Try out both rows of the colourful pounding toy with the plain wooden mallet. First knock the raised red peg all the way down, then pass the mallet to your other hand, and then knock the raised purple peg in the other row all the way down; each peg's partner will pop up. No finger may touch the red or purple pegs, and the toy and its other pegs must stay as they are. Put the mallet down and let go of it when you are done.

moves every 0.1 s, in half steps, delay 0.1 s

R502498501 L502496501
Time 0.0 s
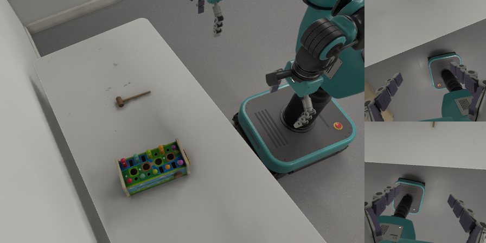C559 R518667440500600500462500593116e602555476 L569671357500600500462500593116e645551396

R502502501 L502502501
R502516501e496520499 L502516501e494520498
R502536501e494538498 L502536501e494538498
R502554501e494554498 L502554501e492554497
R502562501e492560497 L502562501e491560496
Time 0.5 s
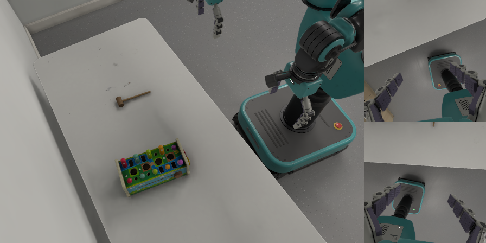C559 R518670440500600500462500593116e602557476 L569674357500600500462500593116e645553396

R502560501e492560497 L502562501e492560497
R503552500e497558498 L502554501e497558498
R503536500e504552501 L502536501e505552504
hold
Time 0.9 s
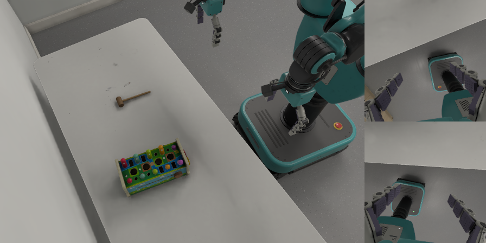C559 R518680440500600500462500593116e601566476 L569684357500600500462500593116e644562396

R502506501
hold
hold
hold
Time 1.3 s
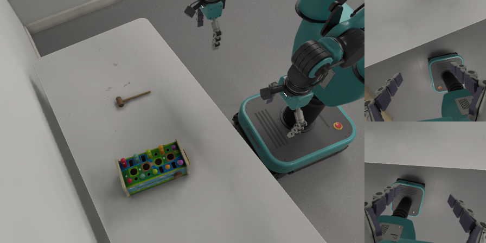C559 R518682440500600500462500593116e602570477 L569686357500600500462500593116e645566396

hold
hold
R474500488499500502482
R444504475498500503463
R409512458499498504500
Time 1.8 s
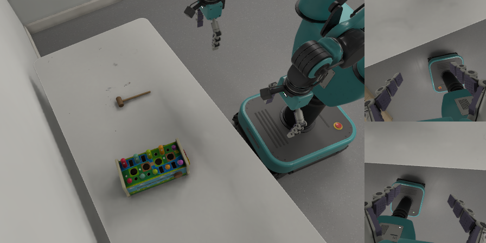C559 R518682440500600500462500593116e602570476 L569686357500600500462500593116e645566396

R389518448498498506460
R380524444498498506460
R375528443497498508464
R375532443497498508500
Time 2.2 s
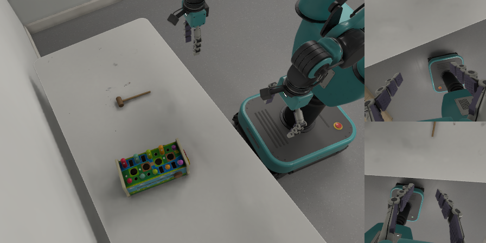C559 R502685432498600499462500592063e590577471 L569686357500600500462500593116e645566396

R375536443496498509500
R375542443496498509500
R377546444496498509500
R380552444496498509500
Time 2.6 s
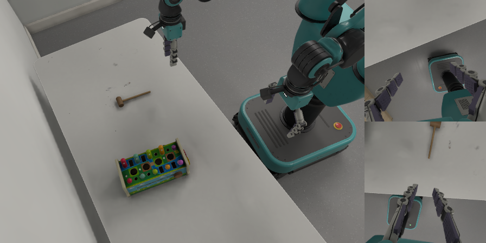C559 R483691423495600498461500592042e576589465 L569686357500600500462500593116e645566396

R381556445496498509500
R384564447494496511500
R390570449496496512500
R410570459496496512500
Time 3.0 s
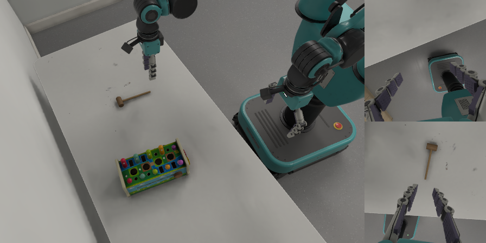C559 R464700415491600496460500592042e563607459 L569686357500600500462500593116e645566396

R433564469
R461544483
hold
R492508497498500503500
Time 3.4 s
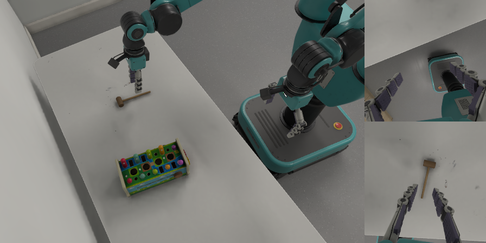C559 R452710409487599494458500591042e556626456 L569686357500600500462500593116e645566396

hold
hold
R502496501
R502498501500500500486
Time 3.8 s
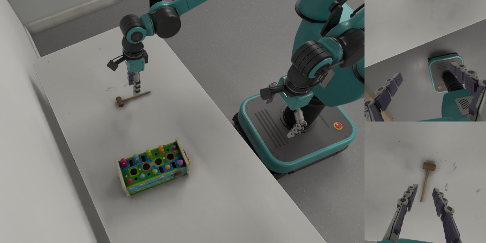C559 R450712408486599493458500591042e556628455 L569686357500600500462500593116e645566396

R503514502
R503536502
R503554502
R503560502
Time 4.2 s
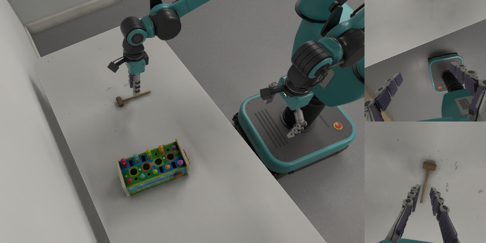C559 R451715409486599493458500591028e555629455 L569686357500600500462500593116e645566396

R503554502
R503544502
R503528502
R502516501
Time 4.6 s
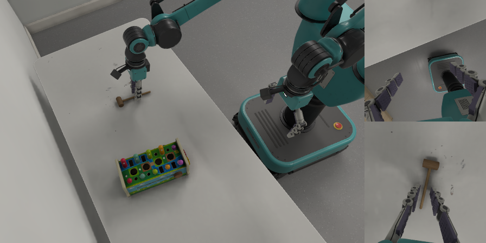C559 R451723409486599493458500591028e554633455 L569686357500600500462500593116e645566396

hold
hold
R503500500500500500490
R503500500500500500490
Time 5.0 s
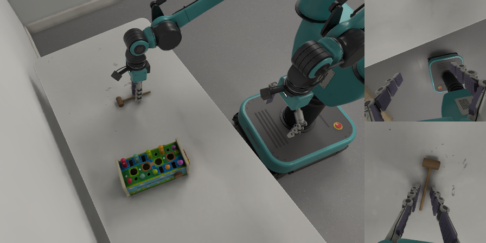C559 R451725409486599493458500591028e554635455 L569686357500600500462500593116e645566396

R503500500500500500490
R502500501500500500490
R502498501500500500491
R502498501500500500491
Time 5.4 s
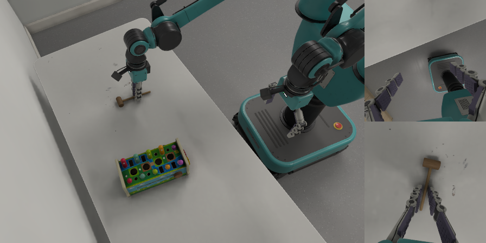C559 R451725409486599494458500591015e554635455 L569686357500600500462500593116e645566396

R502496501499500502492
hold
hold
R502498501500500500500
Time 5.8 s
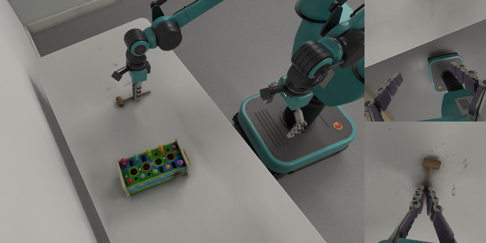C559 R451725409486599493458500591006e554635455 L569686357500600500462500593116e645566396

hold
hold
hold
hold
R501474498496504499500 L489498492512498504482
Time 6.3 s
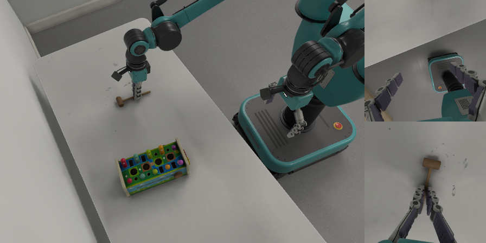C559 R451725409486599494458500591006e554635455 L569686357500600500462500593116e645566396

R502450497488508499500 L475496481524494508463
R503424490476514495500 L463494469536492512500
R506412482466520492500 L458494463542490514460
R507408470459524491500 L453494462543490515469
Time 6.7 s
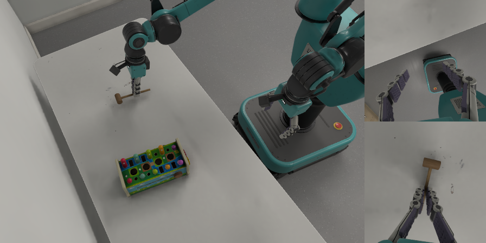C559 R451718408487598487462507592006e555631456 L565686354496599512460487591077e643567393

R508410463454526490500 L452492461545490517471
R510414454453526489500 L452492461545490517500
R511420446453526489500 L452492461545490517500
R513426437454528488500 L452492461545490517500
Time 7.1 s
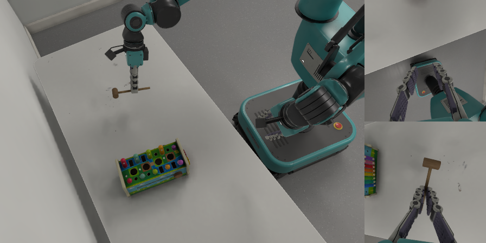C559 R452705402489594467476530592006e556621460 L558685348487593535457463582041e636572383

R513430430454528488500 L452492461545490517500
R514436422453528489500 L453492459545488517500
R514440415453528489500 L453490459545488517500
R516448409453528489500 L452490461545488517500
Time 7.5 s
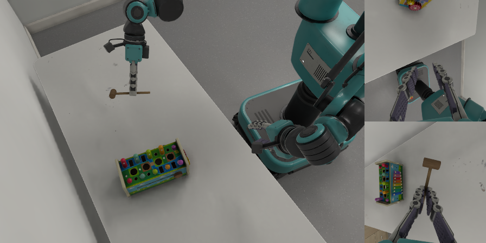C559 R454695391488584447492553585006e558615462 L550685342477580555457441568041e629580371

R518452403453528489500 L452490461545490517500
R520458397453526489500 L452492461547490518500
R520462392454526490500 L453492459547490518500
R520466387454526490500 L453490459547490518500
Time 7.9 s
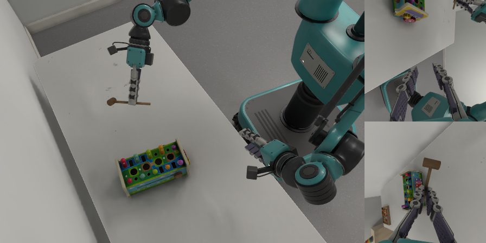C559 R457688375483569430507572569006e560612460 L542684335467562571460422549041e624591359

R520470385454528490500 L453490459546490515500
R522476379453528489500 L452490461546490515500
R522480376453528489500 L452490461546488515500
R522484371453528489500 L452490461545488517500
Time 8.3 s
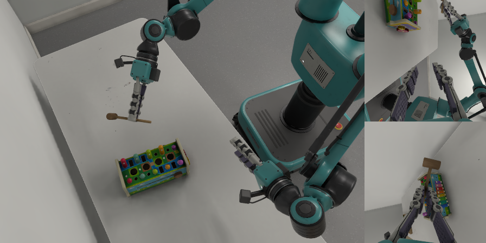C559 R459684357475552418520585548006e563612455 L535683329459540582465410526041e619606349

R524488370453526489500 L452490461545488517500
R524492380457524490500 L456490462543490515500
R519496396464522491500 L459490464541490516500
R512496431476514495500 L473492477529494512500
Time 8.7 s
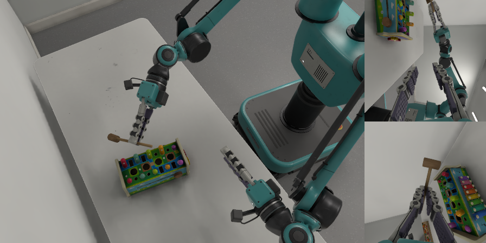C559 R463683337466534412531592523006e565617446 L527682322452516586472404502041e616622342

R508496463487508498500
L494494498508498503500
R503494500 L499494502
hold
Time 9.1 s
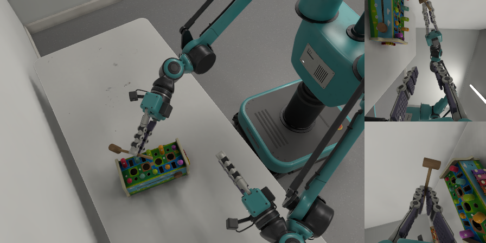C559 R464683330462528412533593515006e566622442 L524681320449505586476403491042e614632339

L502496501
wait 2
R502494504 L502494504
R501492506 L504492505
hold
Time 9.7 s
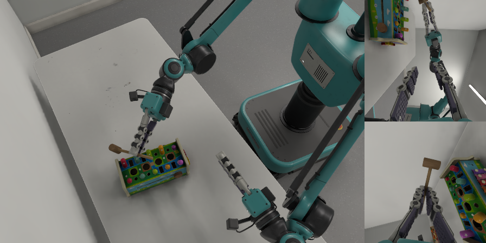C559 R464683330462528412533593515006e566622442 L524681320449505586476403491041e614632339

L502494504
hold
hold
R504512495
R507534488
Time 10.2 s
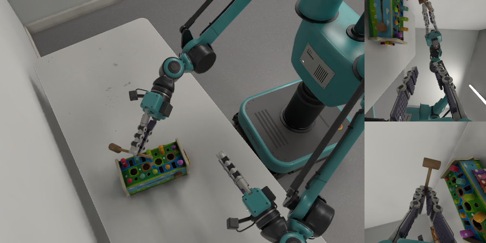C559 R464683330462528412533593515006e566621442 L524681320449505586476403491041e614631339

R512572474
R517596465
R516582469
R509544484
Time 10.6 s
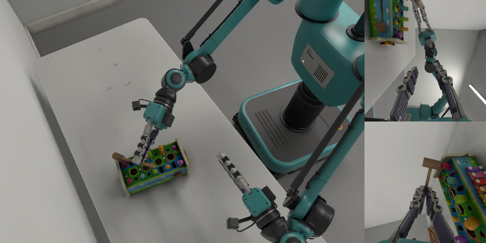C559 R465693326462527412533593514006e565628439 L524681320449505586476403491041e614631339

R501484508
R493438525
R489414534
R489412534
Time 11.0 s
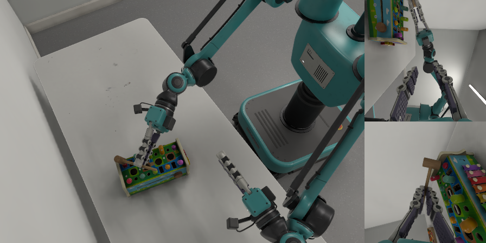C559 R465692326462528412533593515006e565630439 L524681320449505586476403491041e614631339

R492434527
hold
hold
hold
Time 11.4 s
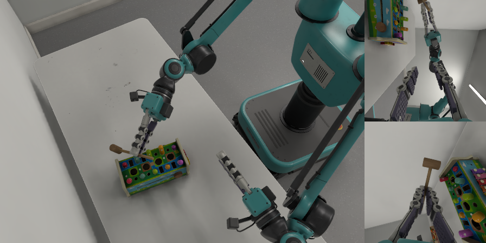C559 R464683330462528412533593515006e566622442 L525681320449505586476403491041e614631339

hold
R500494503
R506494502499498502500
R531496506494488501500 L498496509
R561498509490476500500 L495496514
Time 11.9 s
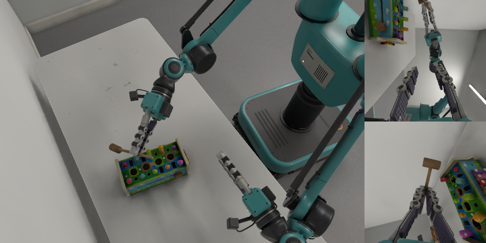C559 R464683330462527411533593515006e566621442 L524681320449505586476403491041e614631339

R589500515484464501500 L489498522
R606500516482456501500 L485498526
R617498518480452503500 L481500531
R622498518480450503500 L481500535
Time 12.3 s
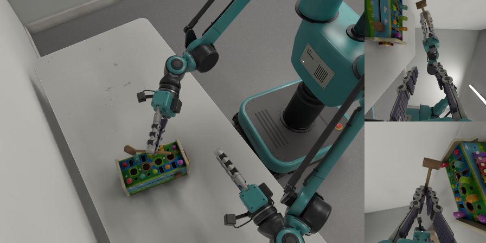C559 R477683332478520405530594513006e566619443 L523681323449505586476403491041e614631340

R624498519480448503500 L481500535
R624498519480448500500 L482498534
R614500519482452501500 L484498531
R601500516484458501500 L485498529
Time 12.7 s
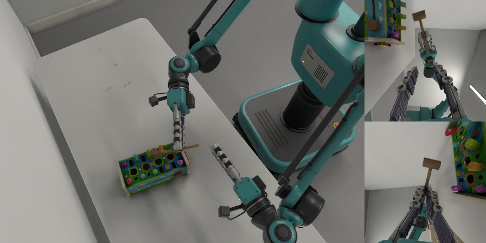C559 R496684334503510401526596511006e565620445 L520682328449505586476403491041e612629342

R569498512489470502500 L486498525
R540498507 L489498522500500500491
L492498517
L493496515
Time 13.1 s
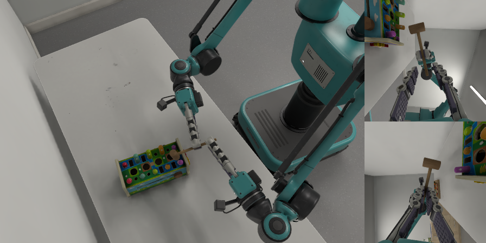C559 R506684336518505402524597509006e564622444 L517682331449505586476403491041e610628344

R503496502 L496496512
hold
hold
L499496504
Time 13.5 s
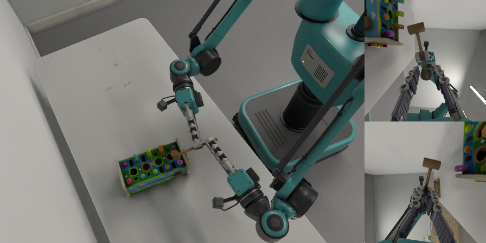C559 R506684336519504402524597509006e564622444 L517682333449505586476403491032e610628345

L499496504498500499467
hold
hold
hold
hold
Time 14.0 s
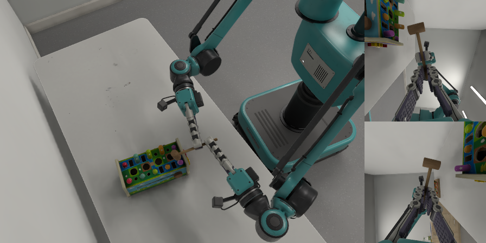C559 R506684336519504402524597509006e564622444 L516682333449505586475403491006e610627345

hold
hold
hold
R500496503500500500526
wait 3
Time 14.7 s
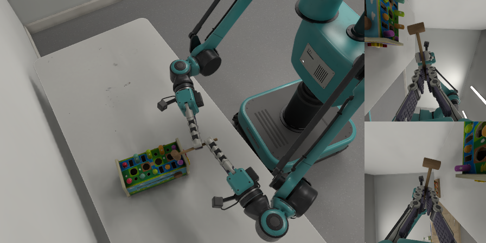C559 R506684336519504402524597509006e564622444 L516682333449505586475403491006e610627345

hold
hold
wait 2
R496492535 L514498495498494503500
R488488572 L524498488496490505500
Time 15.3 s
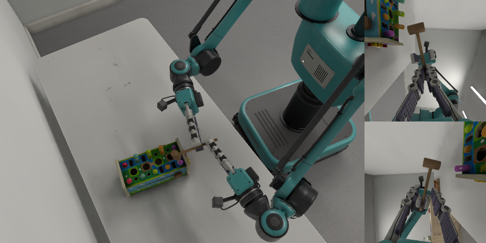C559 R506684336519505402524597509032e564622444 L516682333449505586475403491006e610627345

R479478610 L524498488
R476468630
R476466625
R480466608
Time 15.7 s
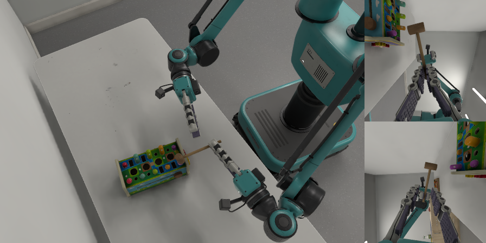C559 R504682349519505402524597509032e562617451 L519682331446505584478403492006e612624344

R488474572
R494484541
hold
hold
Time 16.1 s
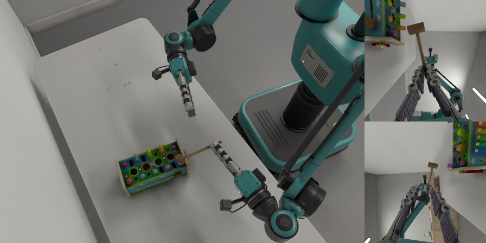C559 R501678362519505402524597509032e561612457 L519682331445506584478403492006e612624344

hold
hold
L500510510
L497530518
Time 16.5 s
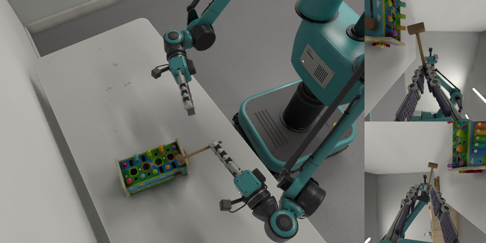C559 R501678363519505402524597509032e561612458 L519682331445506584478403492006e612624344

L490568530
L487594538
L489582534
L494544521
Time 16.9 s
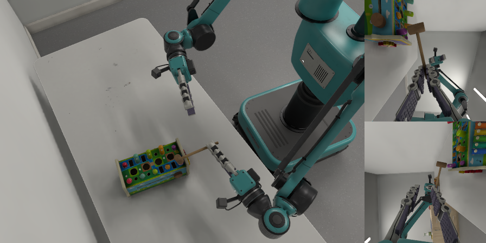C559 R501678363519505402524597509032e561612458 L518693335445505584478403491006e610630344

L504484498
L510438480
L515414471
L515412471
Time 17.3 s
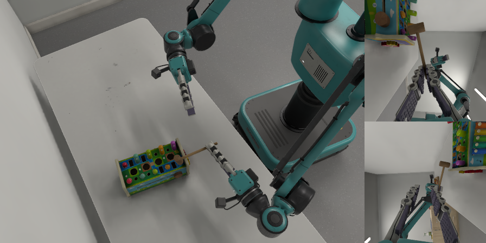C559 R501678363519505402524597509032e561612458 L518692335445506584477403492006e609631344

L510434480
hold
hold
hold
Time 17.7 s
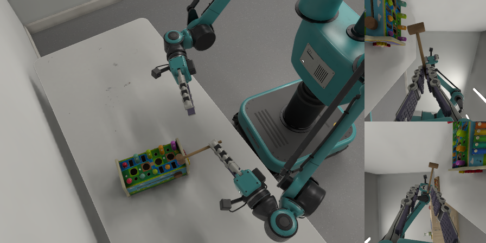C559 R501678363519505402524597509032e561612458 L519682331446506584477403492006e612624344

hold
hold
L497496490486500495500
L494496478474500491500
L491498466461500485500
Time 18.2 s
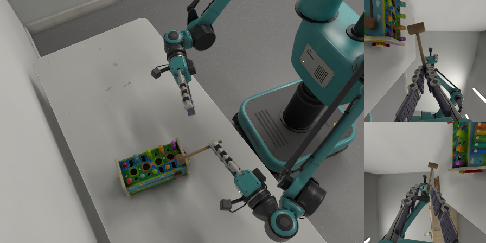C559 R501678363519505402524597509032e561612458 L519682331446507584477403493006e612624344

L492500461455500483500
L492504461451500482500
L492508461451500482500
L491512463451500482500
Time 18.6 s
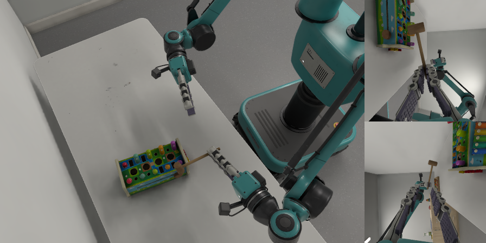C559 R501678363519505402524597509032e561612458 L518683325447529580469406513006e613619345

L492516464449500481500
L494520465449500481500
L494524468449500481500
L495528471449500481500
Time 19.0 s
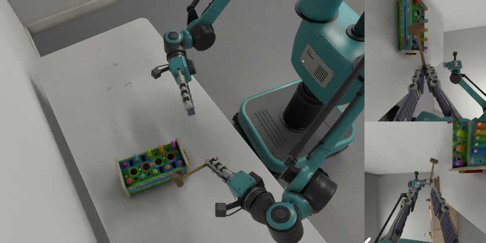C559 R501678363519505402524597509032e561612458 L516686319452553569461416537006e613614348

L493532472449500481500
L495536474449500481500
L497540475451500482500
L497542478451500482500
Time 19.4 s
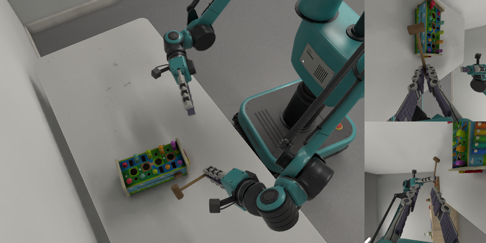C559 R501678363519505402524597509032e561612458 L515691314458574552453433558006e612609352

L499546479449500481500
L497550480449502481500
L499552482449502481500
L499556484449500481500
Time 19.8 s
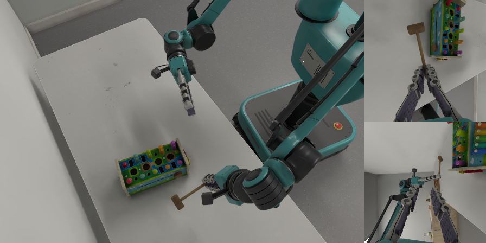C559 R501678363519505402524597509032e561612458 L515699310466589531448455573006e610606357

L501560486449500481500
L498564489449500481500
L500566490452500481500
L500568493461500485500
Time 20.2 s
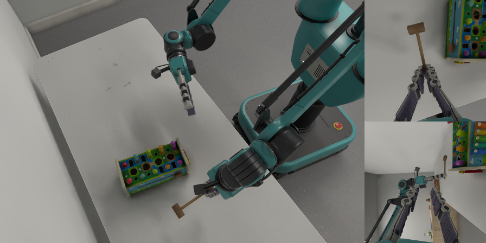C559 R501678363519505402524597509032e561612458 L515709308476597506445481581006e607605362

L501568496473500489500
L501562498
L501552498
R502496501 L500534500
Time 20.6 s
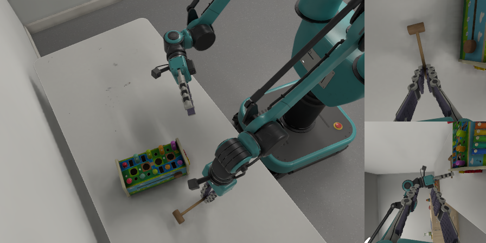C559 R501678363519505402524597509032e561612458 L514720306482598489444500583006e602609365

hold
hold
hold
hold
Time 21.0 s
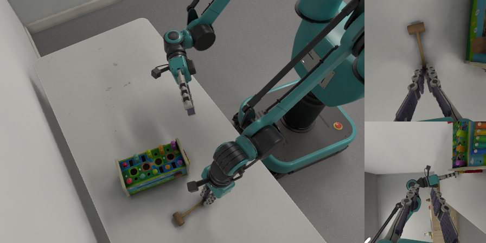C559 R501678363519505402524597509032e561612458 L514724306483598488444500583006e601611364

L502496501500500500522
hold
hold
hold
hold
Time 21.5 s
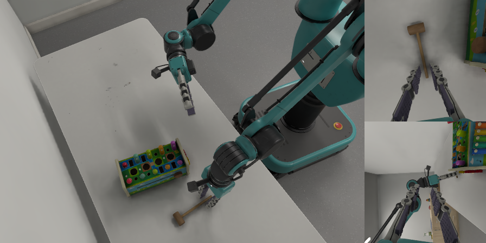C559 R501678363519505402524597509032e561612458 L514724306483598488444500583028e601611364

hold
L502482504
L504456505
L505422506
L508394506
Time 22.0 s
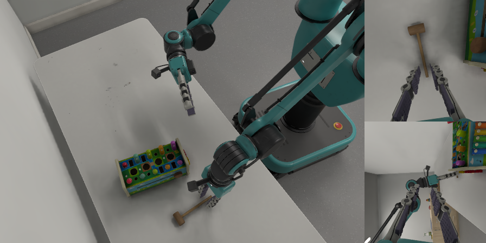C559 R501678363519505402524597509032e561612458 L514723306483598488444500583028e602610364

L508384506
L508394506
L506420505
L503450502
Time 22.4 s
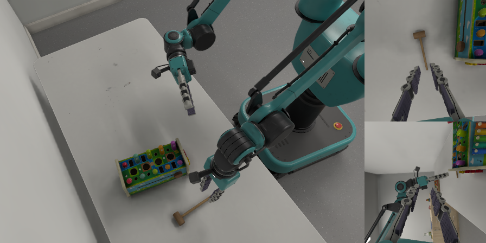C559 R501678363519504402524597509032e561612458 L515707307483598488444500583028e606601367

hold
hold
hold
hold
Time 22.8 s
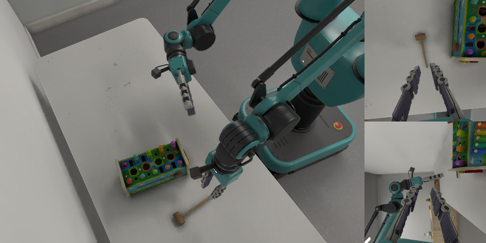C559 R501678363519504402524597509032e561612458 L516701307483598488444500583028e608598369

hold
hold
hold
hold
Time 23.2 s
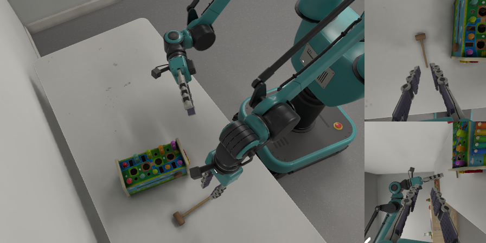C559 R501678363519505402524597509032e561612458 L516701307483598488444500583028e608598369

hold
hold
hold
hold
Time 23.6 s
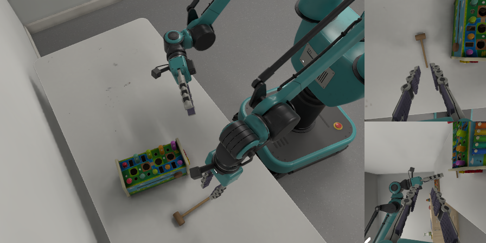C559 R501678363519505402524597509032e561612458 L516701307483598488444500583028e608598369

done
